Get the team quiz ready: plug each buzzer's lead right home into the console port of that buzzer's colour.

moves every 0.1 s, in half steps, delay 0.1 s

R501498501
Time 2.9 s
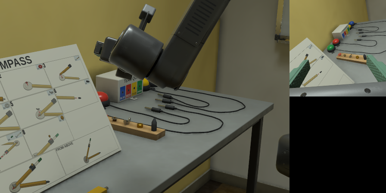C516 R492556514490527596596528502110e546464467

B501498500
B503494502
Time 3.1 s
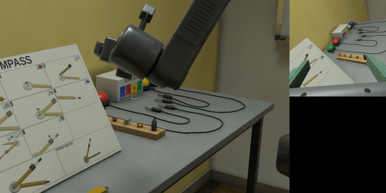C516 R492555514490527596596527502110e546464467

B506487504
B508481505
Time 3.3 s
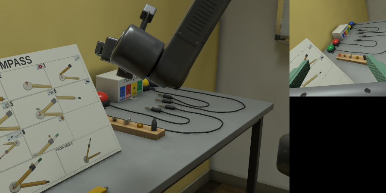C516 R493555515490527596596527503110e547464468

B511475506
B514469508
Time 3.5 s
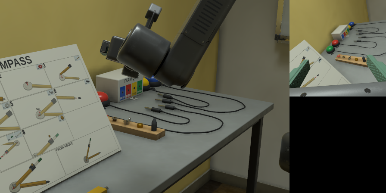C516 R496555518489527596596527503110e549464471

R501500501 B517463509
B519458510
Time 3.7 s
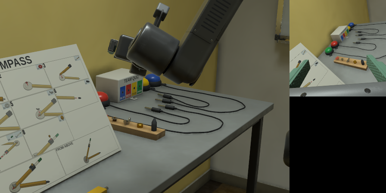C516 R499555523488527596596527505110e554464476

B521454512
R501500501 B523450514
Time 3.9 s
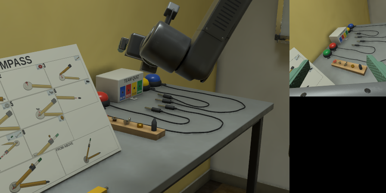C516 R505555530486527595596527506110e559464484

B525446514
B526443515
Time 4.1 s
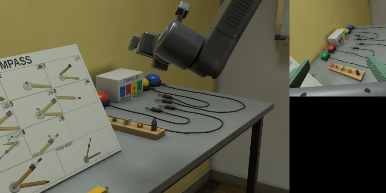C516 R510556538484527595596527508110e566464492

B527440515
B528438516
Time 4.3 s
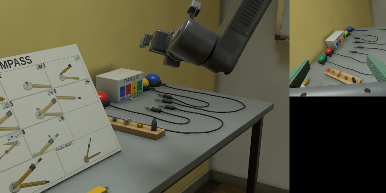C516 R517556547482527595596527511110e573464502

B530437517
B530436517
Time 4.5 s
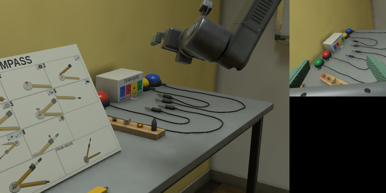C516 R524555557479527594595527513110e581464514

B530436517
B529436516
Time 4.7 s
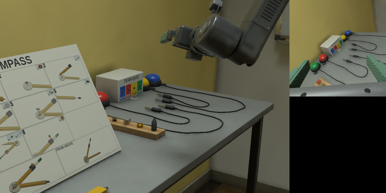C516 R530556568477527594595527515110e588464526

B529437516
B529438516
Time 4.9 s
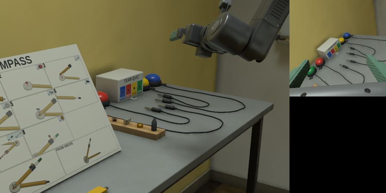C516 R536556579475527593594527518110e595464538

B528440516
B526443515
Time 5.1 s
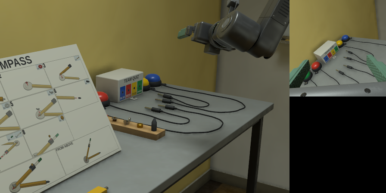C516 R542556589472527592594527520110e602464550

B524447514
B522451513
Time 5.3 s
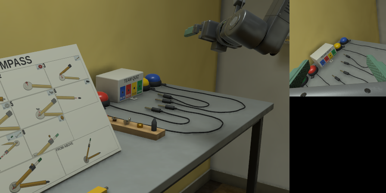C516 R547556599470527592594527522110e608464561

B521455512
B519459510
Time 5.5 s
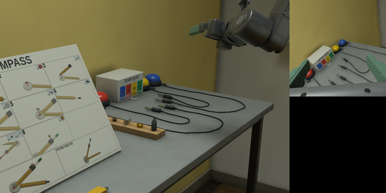C516 R551556607468527591593527524110e613464571

B516464509
B513470508
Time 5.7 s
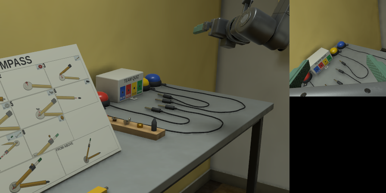C516 R554556614467527591593527526110e617464579

B511476506
B508482504
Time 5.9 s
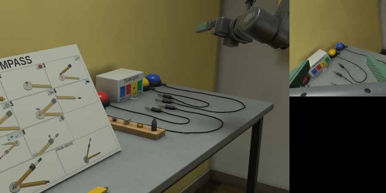C516 R556556619466527590592527527110e620464585

B505489503
B502495502
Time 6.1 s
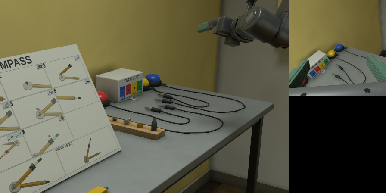C516 R558556622465527590592527527110e622464589

hold
hold
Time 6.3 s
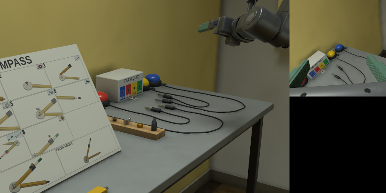C516 R558556622465527590592527527110e622464591

hold
hold
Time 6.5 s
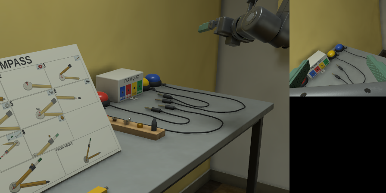C516 R558556622465527590592527527110e622464590

R490500506498494497500
R475502513493486492500
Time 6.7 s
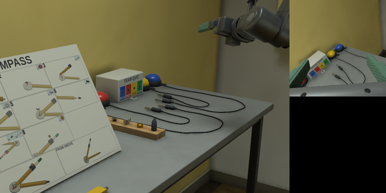C516 R558556622465527590592527528110e622464590

R465504519490480487500
R457506521489474486500
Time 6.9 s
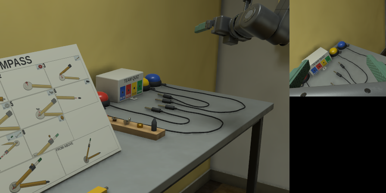C516 R554556623460531586591525533110e622463593

R453510519490470483500
R453512519490470483500
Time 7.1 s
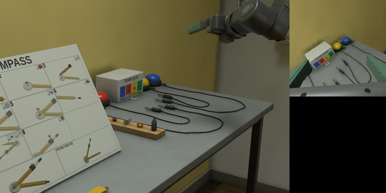C516 R549557626454537581589520542110e623461597

R457516518493470483500
R461518516493470483500
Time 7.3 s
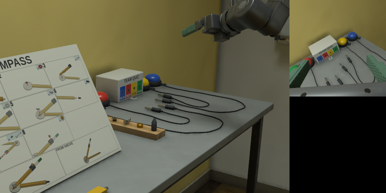C516 R543559627448543574585516551110e622459602

R463522515494470482500
R465526516494470482500
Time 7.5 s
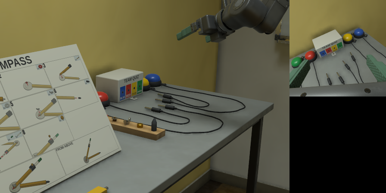C516 R539561629443548566579512560110e622459606

R470532516494468482500
R471534515496468481500
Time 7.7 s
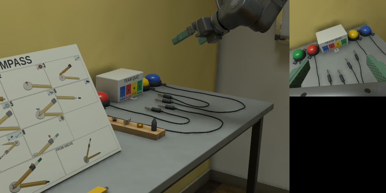C516 R535564631439553559573508568110e620459610

R475536513497470483500
R478536511496474486500
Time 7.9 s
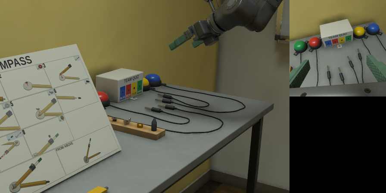C516 R532568632437559550564503577110e619459615

R486528511497480488500
R492518507498486492500
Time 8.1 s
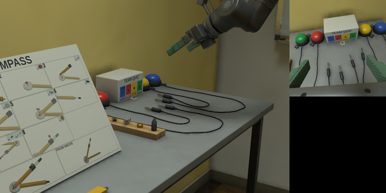C516 R529573634436563544557501582110e617460619

hold
R501500502
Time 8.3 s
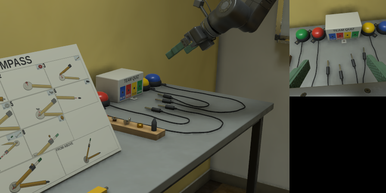C516 R528574634435564541553500585110e615461621

R503498501500500500500
hold
hold
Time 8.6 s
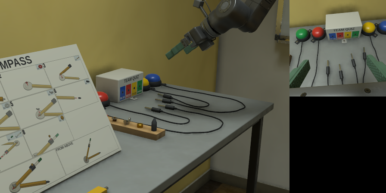C516 R528574634435565541553500585110e615461621

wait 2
R502496499
hold
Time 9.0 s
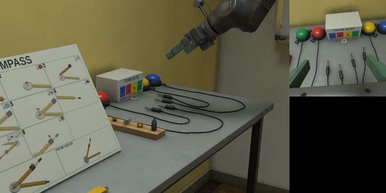C516 R528574634435565541553500585110e615461621

hold
hold
R507522500500500500460
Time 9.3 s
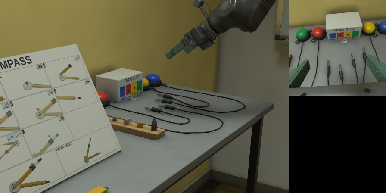C516 R528574634435565541553500585110e616461621

R511552498500498500460
R514578496500496500460
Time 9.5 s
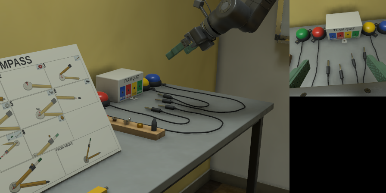C516 R529576634435565541553500585110e614462621

R517594497500496500500
R519598496500496500460
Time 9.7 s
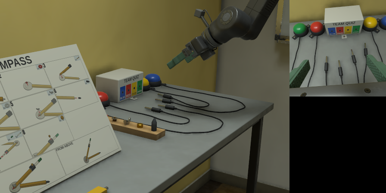C516 R530584633435565540552500585104e609466622

R519592496500496500460
R514570496500496500464
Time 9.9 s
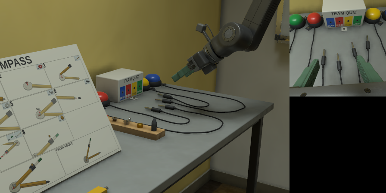C516 R532596633434564539551500586064e602474623

R511546498
R506522499
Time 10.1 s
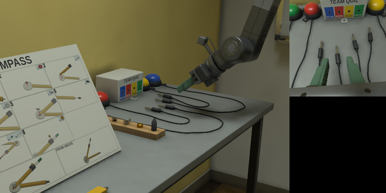C516 R533604633434564538550500587028e597480623

hold
hold
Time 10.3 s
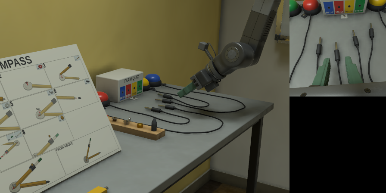C516 R534607632434564538550500587028e596482623

R503498501
R499500503500498500500
R487506510
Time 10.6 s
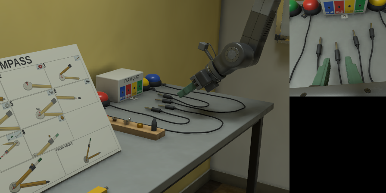C516 R534607632434565538550500587028e596482623

R474514515500496500500
R467524519500494500500
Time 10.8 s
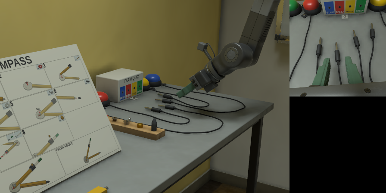C516 R532608633433564538549500587028e595483624

R467530519498494501500
R479534512
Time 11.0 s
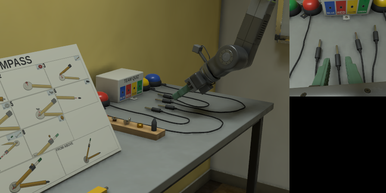C516 R528611635433565536547499588028e593486627

R491534505
R498528501
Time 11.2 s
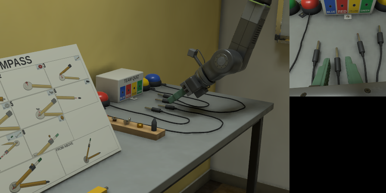C516 R525615637432565535546500589028e591490629

R503520501
R503508501
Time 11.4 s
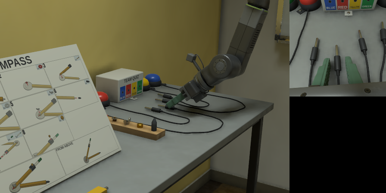C516 R525618637432565535546500589028e589493630

hold
hold
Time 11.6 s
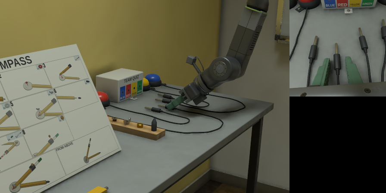C516 R525620637432565535546500589028e588494630

R502498499500500500472
hold
hold
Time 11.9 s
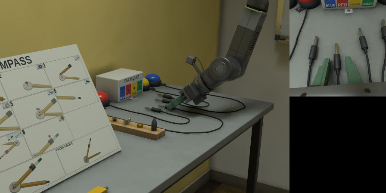C516 R525620637432565535546500589028e588494630

hold
hold
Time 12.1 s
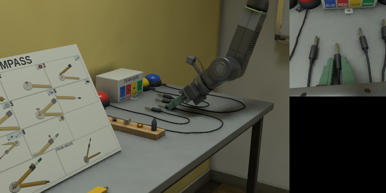C516 R525620637432565535546500589013e588494630

R503498501
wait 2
R499480503
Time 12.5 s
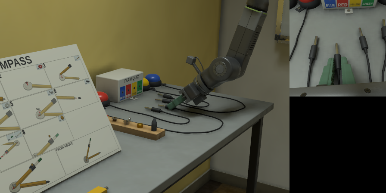C516 R525620637432565535546500589012e588494630

R494462510
R487458533500502500500
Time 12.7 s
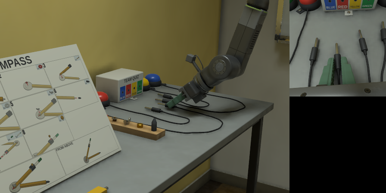C516 R524617637432565535545500589012e589493630

R483466557501506502500
R479480575501506502500
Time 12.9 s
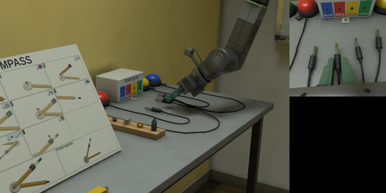C516 R523613642432565536547500588013e591490632

R478492585500506500500
R479500587500508500500
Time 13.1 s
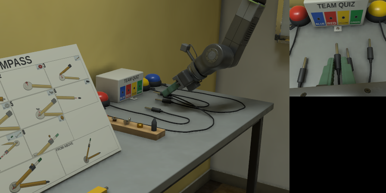C516 R520611651433564537549500587013e592489637

R481500581500508500500
R478500564500506500500
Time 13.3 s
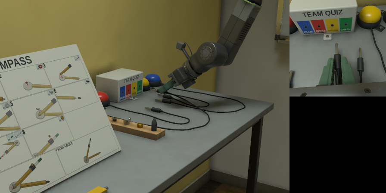C516 R518612660435565539552500586013e592490643

R476500547
R476502530
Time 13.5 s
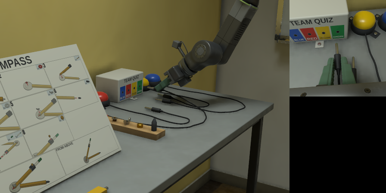C516 R515612667435565540553500585013e592491648

R478500518
R489498509
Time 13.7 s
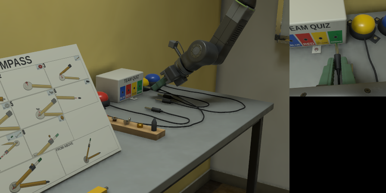C516 R512613670435565540553500585013e591493650

R499498503
hold
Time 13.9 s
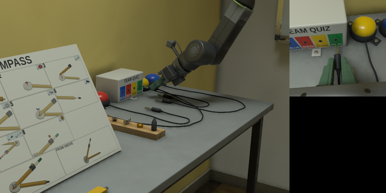C516 R511613671435565541553500585013e591494650

hold
R497498502
R490498503500502500500
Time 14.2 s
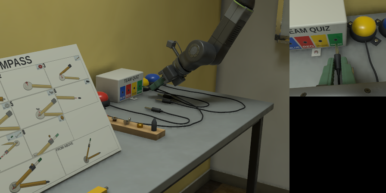C516 R511613671435565541553500585013e591494650

R488498507
R486498511
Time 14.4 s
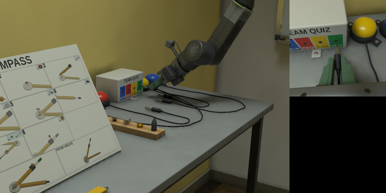C516 R509613671436565541554500584013e591494650

R482498513
R480496514
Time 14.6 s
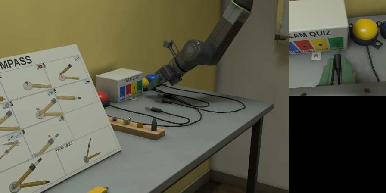C516 R508613672436565541554500584013e590495650

R480496514
R477496516
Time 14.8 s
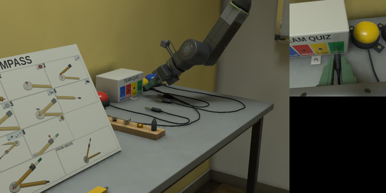C516 R505613673436565541554500584013e590496651

R477496516
R475496517
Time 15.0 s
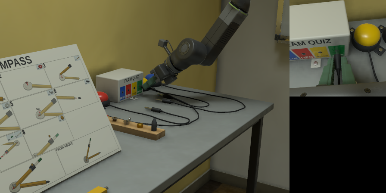C516 R504613674436566541554500584013e590497651

R477498516
R482498513
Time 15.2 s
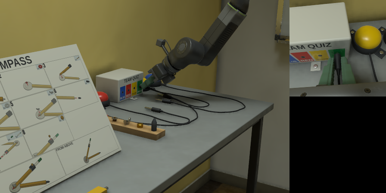C516 R502613676437566541554500584013e589498651

R482496513
hold
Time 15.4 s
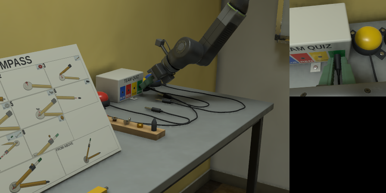C516 R502613676437566540554500584013e589498651

hold
R491498508
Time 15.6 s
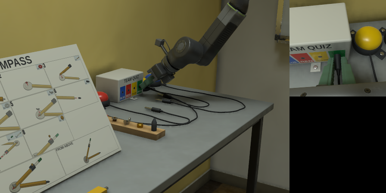C516 R502613676437566540554500584013e589498651

R498498504
R503498501
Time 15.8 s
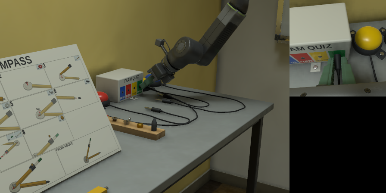C516 R502613676437566540554500584013e589498652

R506498499
R508498498
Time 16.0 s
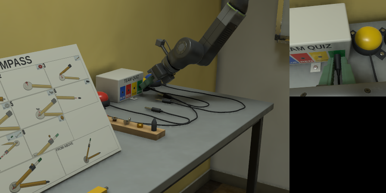C516 R502613676436565541554500584013e589498652

hold
hold
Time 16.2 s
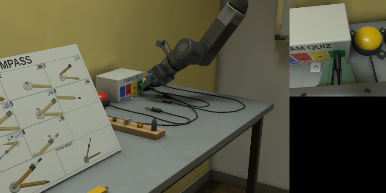C516 R502613676436565541554500584013e589498652

R505496501
R504498502500500500511
hold
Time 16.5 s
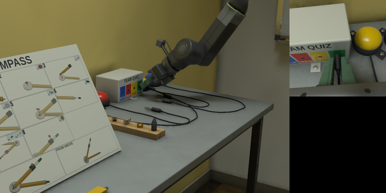C516 R502613676436565541554500584013e589498652

R503498501
hold
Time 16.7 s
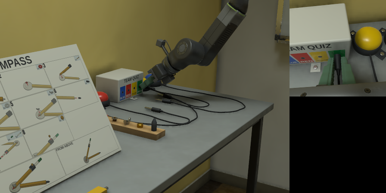C516 R502613676435565541553500585013e589498652

hold
hold
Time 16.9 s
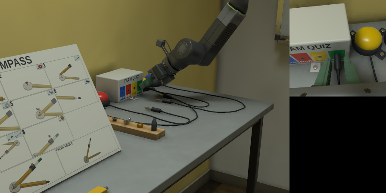C516 R502613676436565541554500584024e589498652

R503494498
R514478492
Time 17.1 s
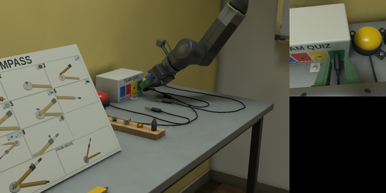C516 R502613676436565541554500584024e589498652

R528464484500500500504
R547466465500496500500
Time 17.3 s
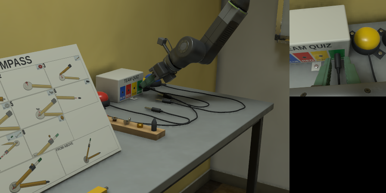C516 R504610674436565541554500584024e590496651

R565478450500494500500
R575490439501492502500
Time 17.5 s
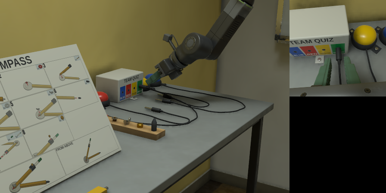C516 R510607670435565540552500585024e593491650

R577498434501492502500
R573502436500492500500
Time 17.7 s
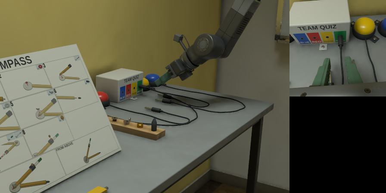C516 R518606663433564538549500587028e595486648

R567504444500492500500
R552502458500494500500
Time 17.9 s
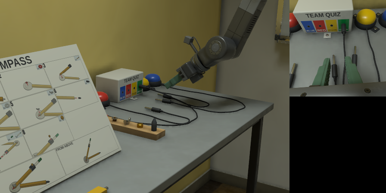C516 R526607656432564536547500588028e596484645

R535500472500496500500
R518500487
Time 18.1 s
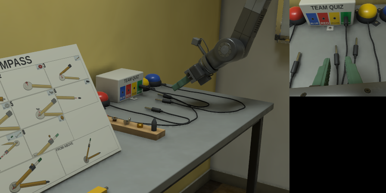C516 R531607652431564535545500589028e597482643

R507500496
hold
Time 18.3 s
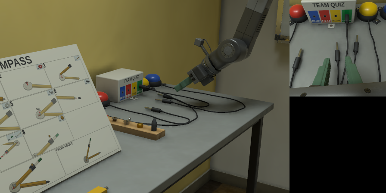C516 R532607651431564534544500590028e597482642

hold
R487504505
R469514511500502500500
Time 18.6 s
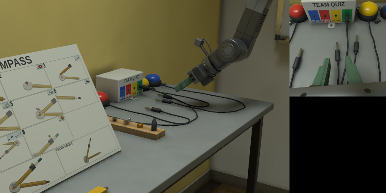C516 R532607651431564534544500590028e597482642

R463526515
R466532513
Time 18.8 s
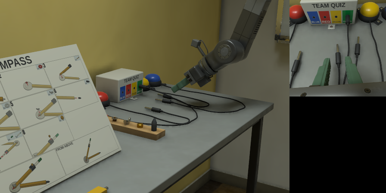C516 R528609652432564535545500589028e595484642

R480534509
R492532507
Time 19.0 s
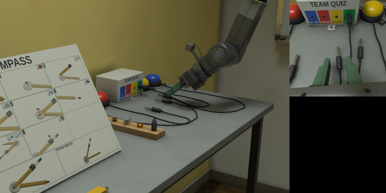C516 R524613653432564535545500589028e593489643

R500526504
R505520504
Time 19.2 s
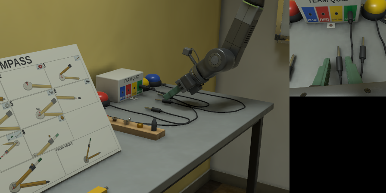C516 R523617654432564535545500589028e591492644

R505510504
hold
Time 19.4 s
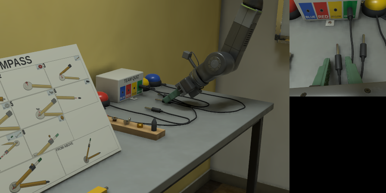C516 R523619654432564535545500589028e590494644

hold
R502498499500502500472
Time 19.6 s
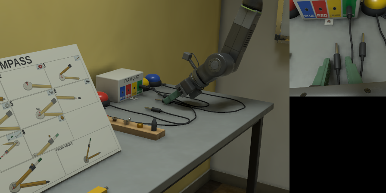C516 R523620655432564535545500589028e589495645

hold
hold
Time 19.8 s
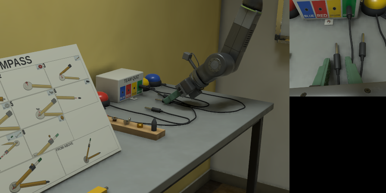C516 R523620655432564535546500589028e589495645

R503496501
hold
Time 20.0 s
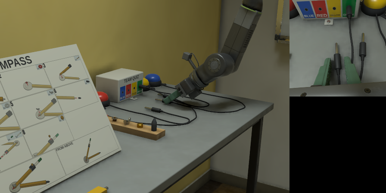C516 R523620655432564536546500589013e589495644

hold
hold
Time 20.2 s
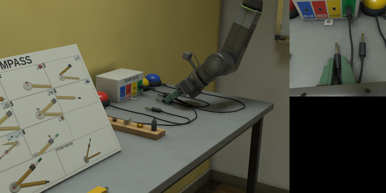C516 R523620655432564536546500589012e589495644

hold
R499476503
R492452502
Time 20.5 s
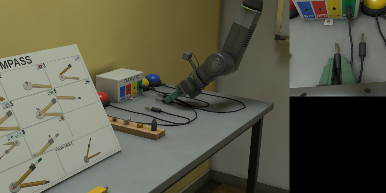C516 R523619655432564535546500589012e589495644

R472446491498502501500
R446454476498506501500
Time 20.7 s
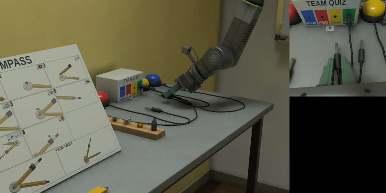C516 R521613655432564536546500589012e591491644

R426476462500508500500
R421498456500508500500
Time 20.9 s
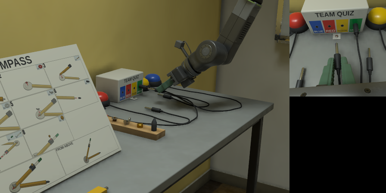C516 R514609652433564537549500587012e592489640

R430508467501508502500
R443510483501506502500
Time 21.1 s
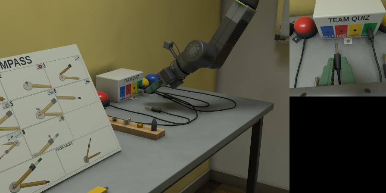C516 R505610647434565539551500586012e590492634

R459510501
R472510512
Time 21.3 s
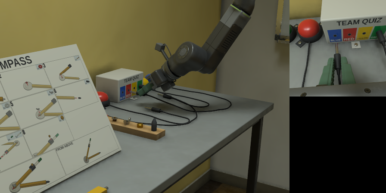C516 R499611646435564540553500585012e587497630

R486504511
hold
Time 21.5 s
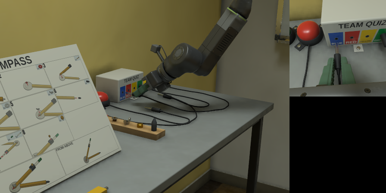C516 R496613647435564540553500585012e586500630

hold
hold
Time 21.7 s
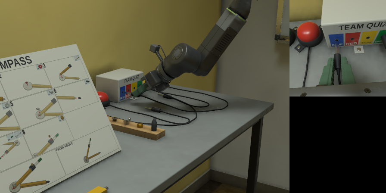C516 R496612647435564540553500585012e586500630

R500500504
R497500506499502498500
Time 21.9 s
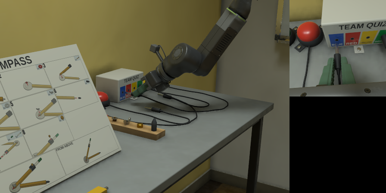C516 R496613647435564540553500585012e586500630

R491498508
R486498511
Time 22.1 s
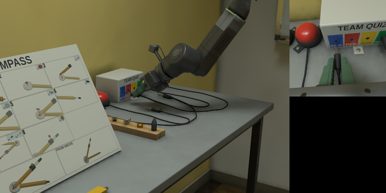C516 R495613648436565540553500585012e585501631

R483498515
R480498514
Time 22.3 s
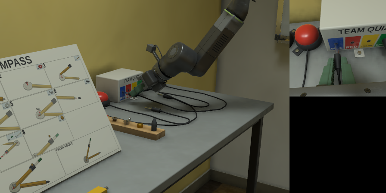C516 R493613650436565540553500585012e585502631

R479496515
R479496515
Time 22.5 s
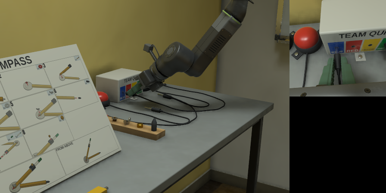C516 R491613651436565540553500585012e584503631

R480496517
R476496519
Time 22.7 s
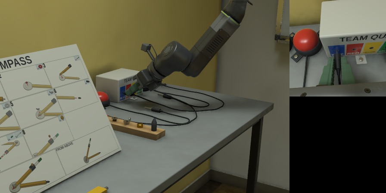C516 R489613652436566540553500585012e584504631

R478496518
R481496516
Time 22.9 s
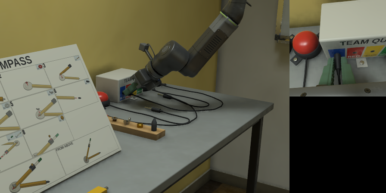C516 R488613653436566540553500585012e584505632

hold
hold
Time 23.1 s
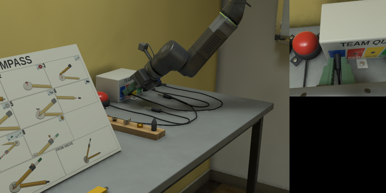C516 R487613653437566540553500585012e583506632

hold
R493496509
R500496504503502505500
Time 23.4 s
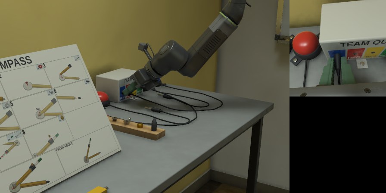C516 R487613653436566539553500585012e583506632

R505496501
R509496499
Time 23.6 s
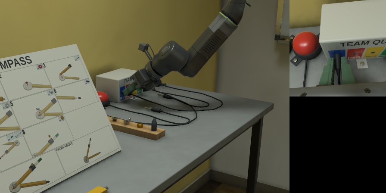C516 R487613653436565540553500585012e583505632

hold
hold
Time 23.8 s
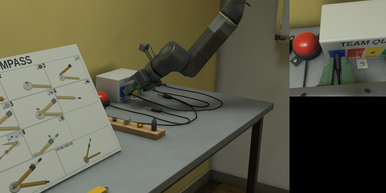C516 R487613653435565540553500585012e583505632

hold
R505496501
R504496502500502500512
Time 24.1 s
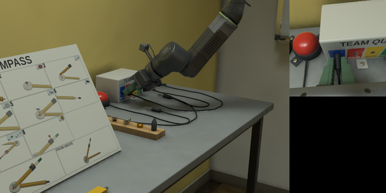C516 R487613653435565540553500585012e583505632

hold
hold
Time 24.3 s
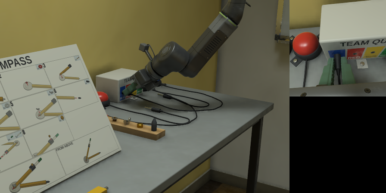C516 R487613653435565540553500585012e583505632

hold
hold
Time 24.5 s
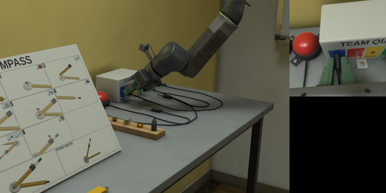C516 R487613653436565540553500585016e584505632

hold
R503496498
R512482493
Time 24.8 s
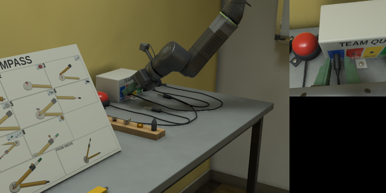C516 R488613653436565541554500584024e584505632

R524466486500500500504
R543464470
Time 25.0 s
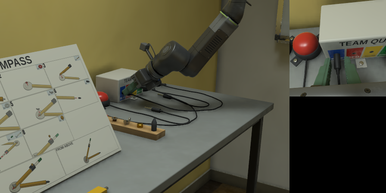C516 R488612652436565541554500584024e584503632

R559474454
R567488444501500502500
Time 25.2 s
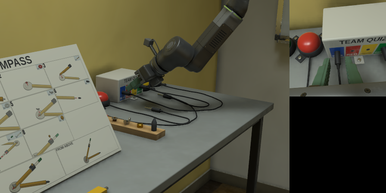C516 R493608649436565541554500584028e586498630

R569498440
R570502438
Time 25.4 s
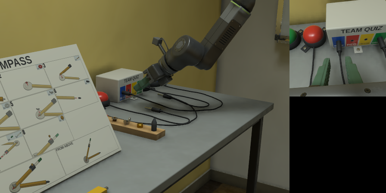C516 R500606643435564541554500584028e589494627

R570500438501502502500
R569502443
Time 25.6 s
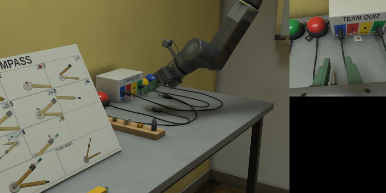C516 R507606636435564541554500584028e590491623

R561502450
R545500462
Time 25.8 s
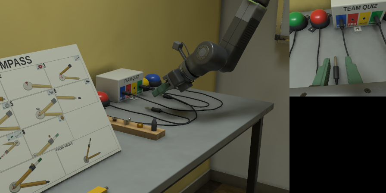C516 R515607629435563542554500584028e592489618

R530500475
R516500488
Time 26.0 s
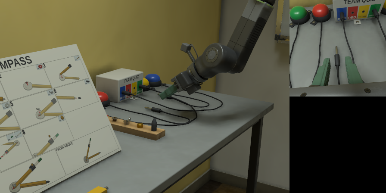C516 R520607625435563542554500584028e593487614

hold
hold
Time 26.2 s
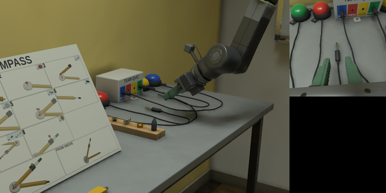C516 R522607623435563542554500584028e594487613

hold
R487506510
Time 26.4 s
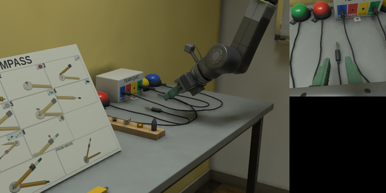C516 R522607623435563542554500584028e594487613

R473514518
R468524524
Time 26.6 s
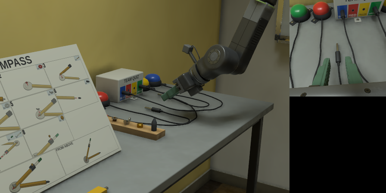C516 R520608625435563542554500584028e593488613

R468530524
R480534517
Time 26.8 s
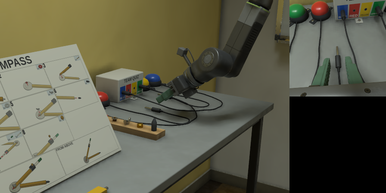C516 R516611627435564542554500584028e591491615

R491534505
R498528501
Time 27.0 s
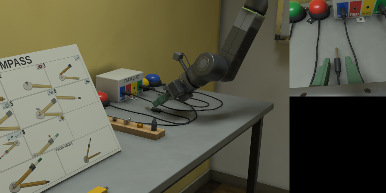C516 R514616629435564542554500584028e589495617

R501520502
R503510501
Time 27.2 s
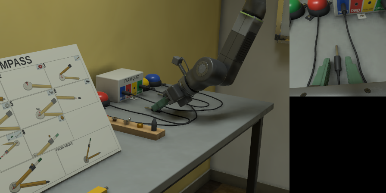C516 R513619629435564542554500584028e587498617

hold
hold
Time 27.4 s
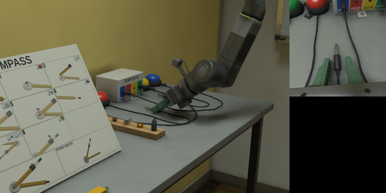C516 R513620629435563542554500584028e586500617

R503498501502500499472
hold
hold
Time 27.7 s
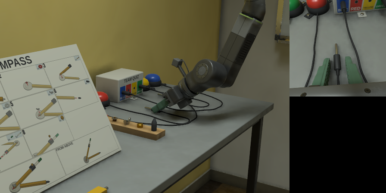C516 R513620629435563542554500584028e586500617

hold
hold
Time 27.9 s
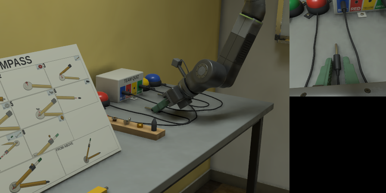C516 R513620629435563542554499584013e586500617

hold
hold
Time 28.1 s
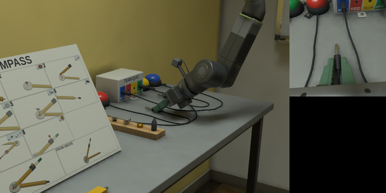C516 R513620629435563542554499584011e586500617

hold
R499476503
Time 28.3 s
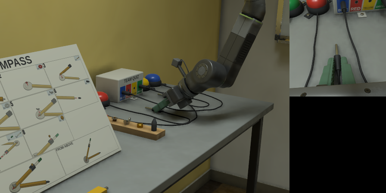C516 R513620629435563542554499584012e586500617

R496452509
R489444532498500501500
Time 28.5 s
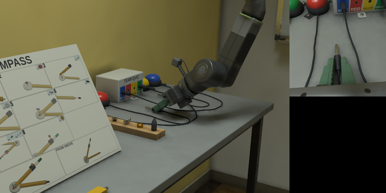C516 R513618629435563542554499584012e587498617

R481454558
R475478580
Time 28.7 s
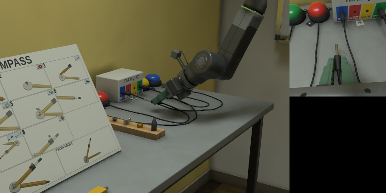C516 R512612632435564542554500584012e589494619

R474498590499498503500
R476510577
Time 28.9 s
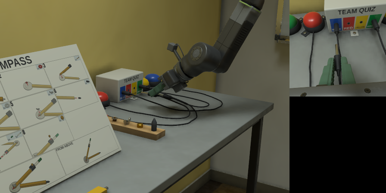C516 R509609641435564542554500584012e589492626

R475510559
R475510536
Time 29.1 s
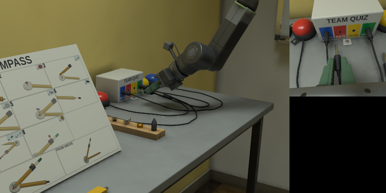C516 R506610650434563541554501584012e589494633

R477510520
R487504510500500500500
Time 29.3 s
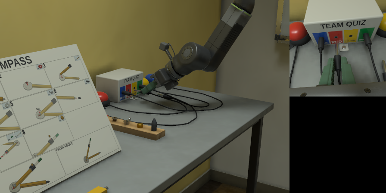C516 R503612654434563541553501584012e587497636

R498500504
hold
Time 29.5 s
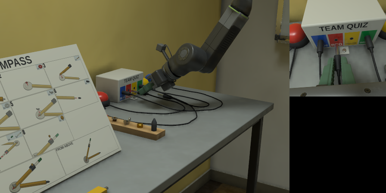C516 R501613655434563541553501585012e587498637

hold
R497496502
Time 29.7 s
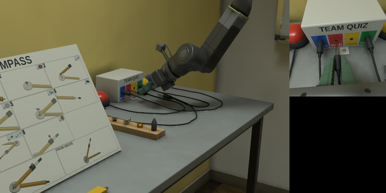C516 R501613655434563541553501585012e587498637

R491496505502502499500
R489498509
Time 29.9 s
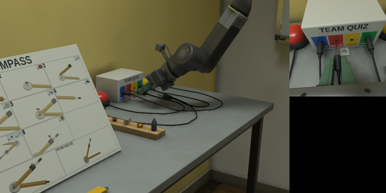C516 R500613656435563541554500584012e587498637

R486498511500500500500
R483496515
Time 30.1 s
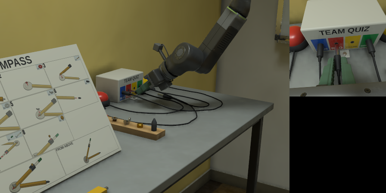C516 R498613657435563542554500584012e586499637

R480496514
R479498515
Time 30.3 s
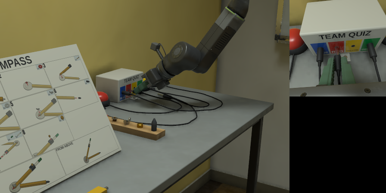C516 R496613658435564541554500584013e586500638

R479498515
R480498517
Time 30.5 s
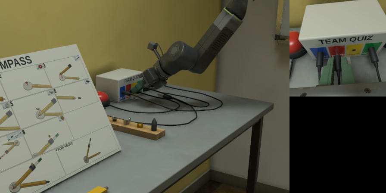C516 R494613659435564542554500584013e585501638

R476498519
R477498516
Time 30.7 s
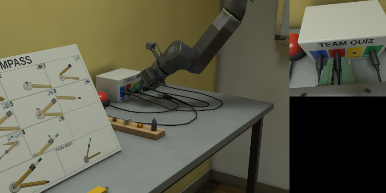C516 R492613660435564541554500584013e585502638

R482498513
hold
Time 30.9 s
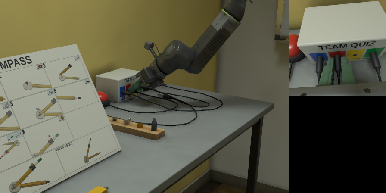C516 R492613661436565541554500584013e585503638

hold
hold
R491498508
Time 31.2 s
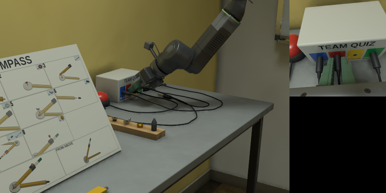C516 R492613661436565541554499584013e585503638

R498498504
R504498502
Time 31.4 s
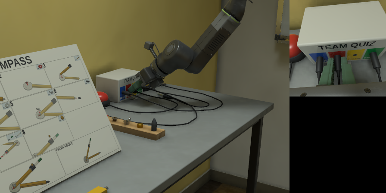C516 R492613661436565541554500584013e585503638

R507498500
R509498499
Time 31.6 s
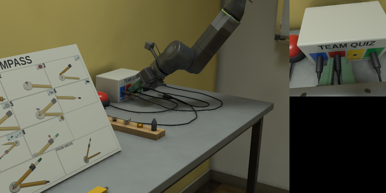C516 R492613661435564541554500584013e585503639

hold
hold
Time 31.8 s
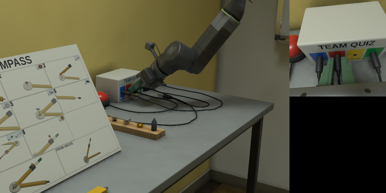C516 R492613661435564541554500584013e585503639

R505498501
R504498502500502500511
hold
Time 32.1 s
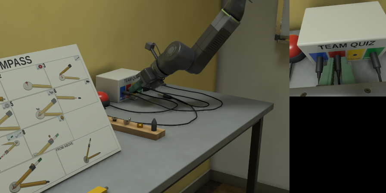C516 R492613661435564541554500584013e585503639

hold
hold
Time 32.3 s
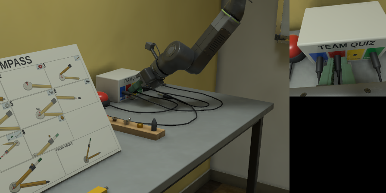C516 R492613661435564542554500584020e585503639

R504494500
R512478493
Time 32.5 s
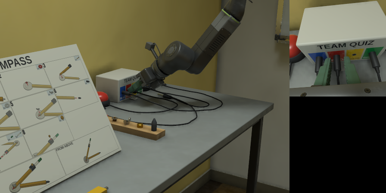C516 R492613661435564542554500584024e585503639

R528462488500500500504
R559464493500504500500
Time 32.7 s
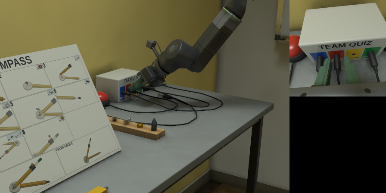C516 R494610660435564542554500584028e586501638

R587480502500508500500
R601492510500510500500
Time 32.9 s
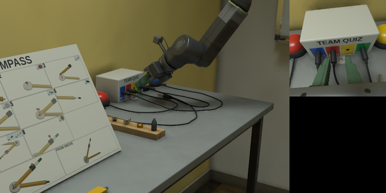C516 R501607659436564543556500583028e588495638

R604500515500512500500
R601502514500512500500
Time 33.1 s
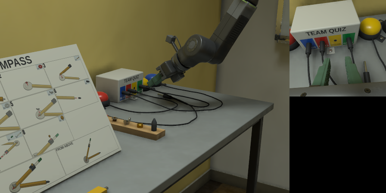C516 R512606661438564546559500581028e591490639

R593502512500512500500
R572502511500508500500
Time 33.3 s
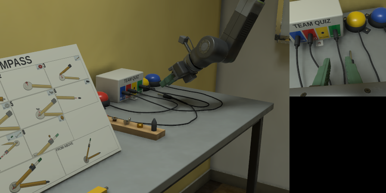C516 R523607662440564548563500578028e594486640

R549502508499506498500
R525500504
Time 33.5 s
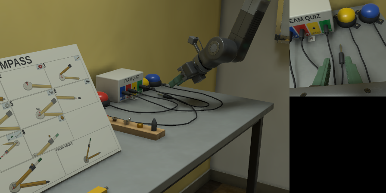C516 R530607663441564550565500576028e595484641

hold
hold
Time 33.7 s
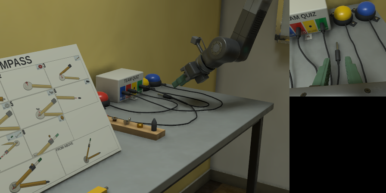C516 R532607663442564550565500576028e595484641

hold
R487504517
R474512534
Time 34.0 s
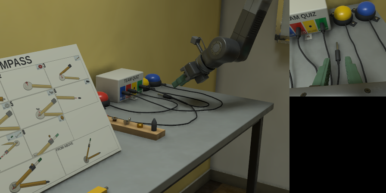C516 R532607663442564550566500576028e595484641

R471522538
R474530531
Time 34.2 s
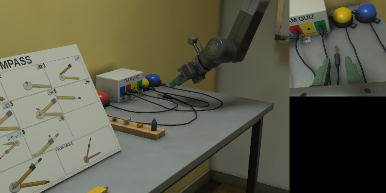C516 R528609667442564550566500576028e594486644

R485536518501500502500
R498538504
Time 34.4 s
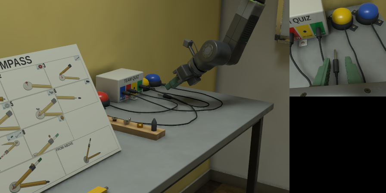C516 R525612671442564550566500575028e593490646

R502524499
R501508497
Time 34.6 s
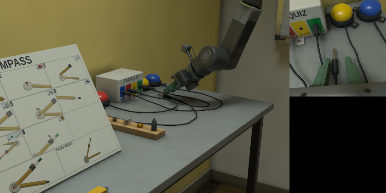C516 R525617671442564551566500576028e590494647

R500508493
R501512490
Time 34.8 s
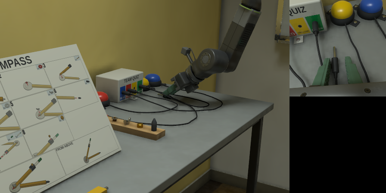C516 R524618671442564551566500576028e590495647

hold
R502500496
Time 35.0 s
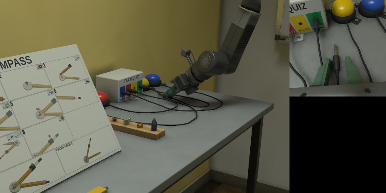C516 R524620670442564551566500576028e589496647

R502498499500500500472
hold
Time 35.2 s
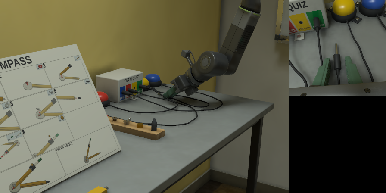C516 R524620669442564551566500576028e589497646

hold
hold
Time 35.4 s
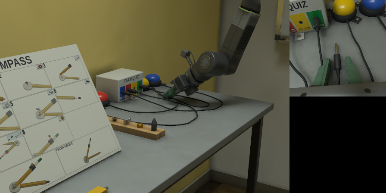C516 R524620670442564551566500576028e589497646

hold
hold
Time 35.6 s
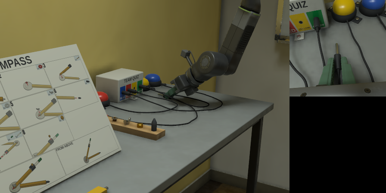C516 R524620670442564551566500576012e589497646

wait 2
R500480500
R496460500500498500500
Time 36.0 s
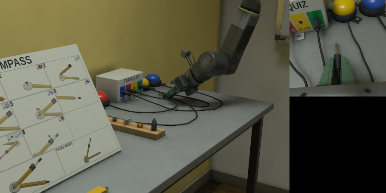C516 R524620670442564551566500576012e589497646

R483448494500494500500
R469448483500490500500
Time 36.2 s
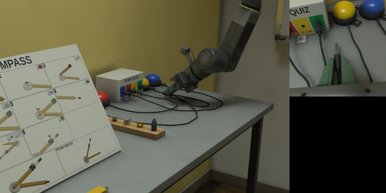C516 R523616670442564550565500576012e590493646

R454470465500486500500
R446496455500482500500
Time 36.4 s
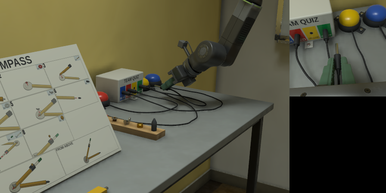C516 R520610668440564548562500578012e592490645

R449510470501484502500
R459512489499490503500
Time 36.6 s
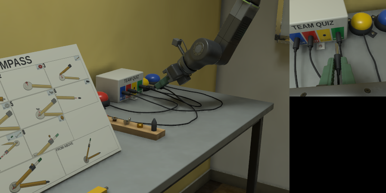C516 R514610663437564544557499582012e591491642

R470510504498494501500
R478506511
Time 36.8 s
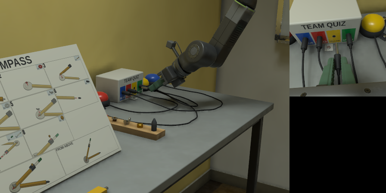C516 R509612661435564542554500584012e590494643

R490504506
R498500501
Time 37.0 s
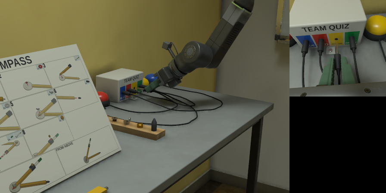C516 R506613663435564540553500585012e589495644

hold
hold
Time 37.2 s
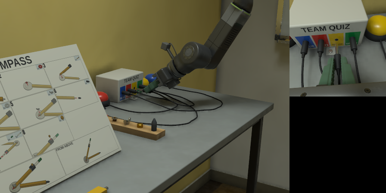C516 R505613663435564540553500585012e589496644

R499498505500502500500
R493496509
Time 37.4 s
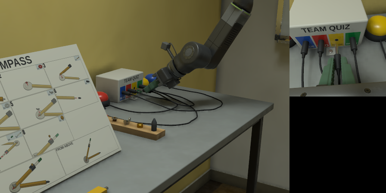C516 R505613663435564541553500585012e589496644

R489496509
R487498510
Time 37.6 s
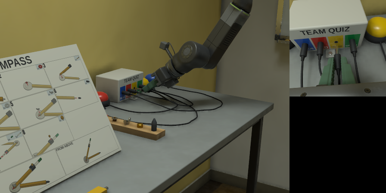C516 R504613664435564541553500585012e588496644

R484498512
R481498516
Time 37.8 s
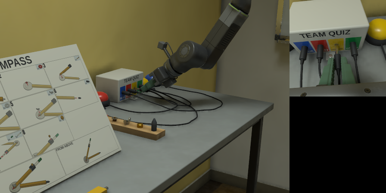C516 R502613665435564541553500585012e588497644

R480498517
R476498519
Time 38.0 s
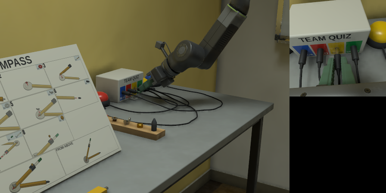C516 R500613666435564541553500585012e588498645

R478498518
R473496521
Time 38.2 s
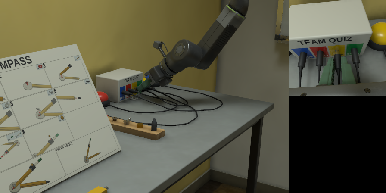C516 R499613667436565540553500585012e587499645

R471496522
R480496517
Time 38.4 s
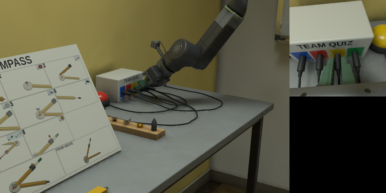C516 R497613668436565540553500585012e587500645

R483496515
hold
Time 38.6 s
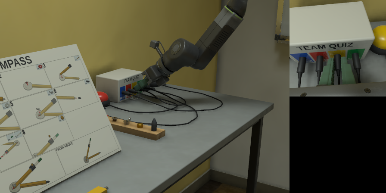C516 R497613668436566540553500585012e587501645

hold
R492496510
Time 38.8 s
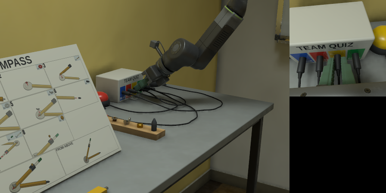C516 R497613668436566540553500585012e587501645

R499496505
R504496502
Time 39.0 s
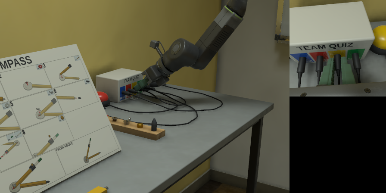C516 R497613668436565540553500585012e587500645

R507496500
R507496500
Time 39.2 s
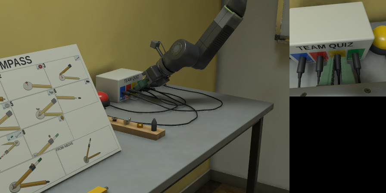C516 R497613668435565540553500585012e587500646

hold
hold
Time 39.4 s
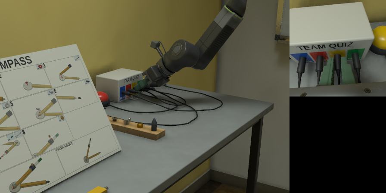C516 R497613668435564540553500585012e587500646

R505496501
R504496502500502500512
R502496503
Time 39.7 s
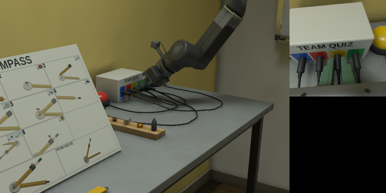C516 R497613668435564540553500585012e587500646

hold
hold
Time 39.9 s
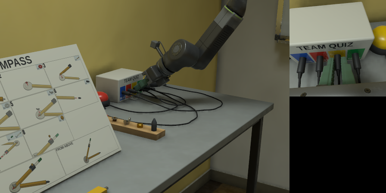C516 R497613668435565540553500585013e587500646

hold
hold
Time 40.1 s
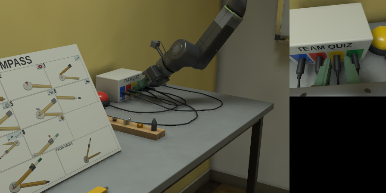C516 R497613669435564541553500585024e587500646

R505496497
R514478492
R526458485
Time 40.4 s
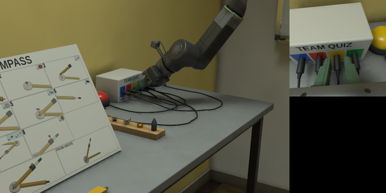C516 R497613668435564541554500584024e587500645

R544444472
R560440460500500500540
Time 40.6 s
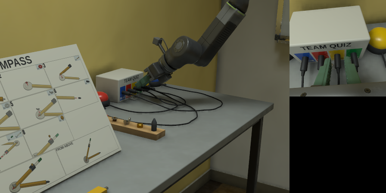C516 R499608667435564541554500584024e589495644

R566438451500500500540
R570442449499500498540
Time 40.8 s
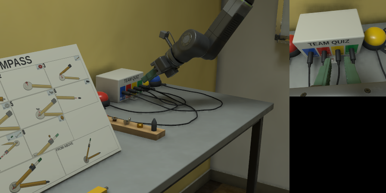C516 R506602662435564541553500585024e593487642

R568446453499502498540
R562450456499502498540
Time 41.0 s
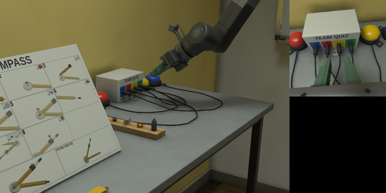C516 R513595657435565541553500585024e598480638

R547462465500500500540
R532474479500500500540
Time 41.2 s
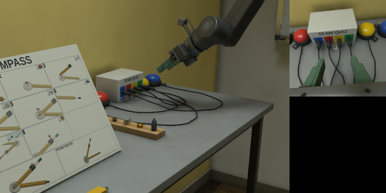C516 R520590652436565541554500584060e603473634

R517488490500500500540
R507494496500500500540
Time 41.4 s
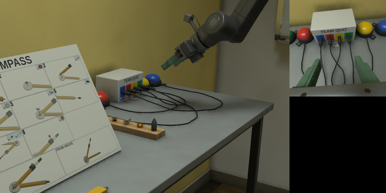C516 R523587649436565541554500584064e606470632

R502498499500500500534
R501498502
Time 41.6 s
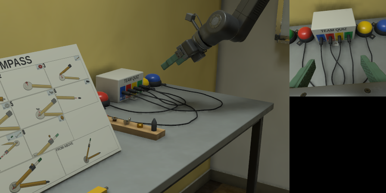C516 R524587648436565541554500584098e606469632

hold
hold
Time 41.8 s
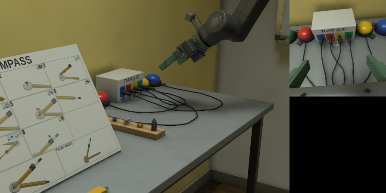C516 R524587648436565541554500584110e606469632

hold
hold
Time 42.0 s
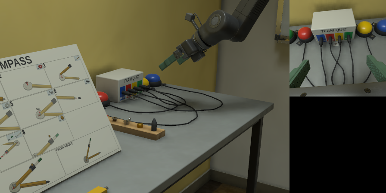C516 R524587649436565541554500584110e606469632

hold
hold
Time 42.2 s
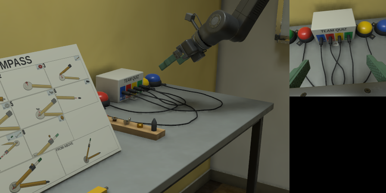C516 R524587649436565541554500584110e606469632

hold
hold
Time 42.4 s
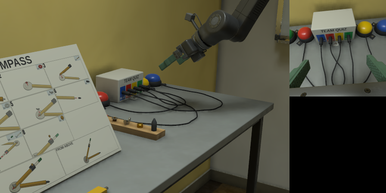C516 R524587649436565541554500584110e606469632

done
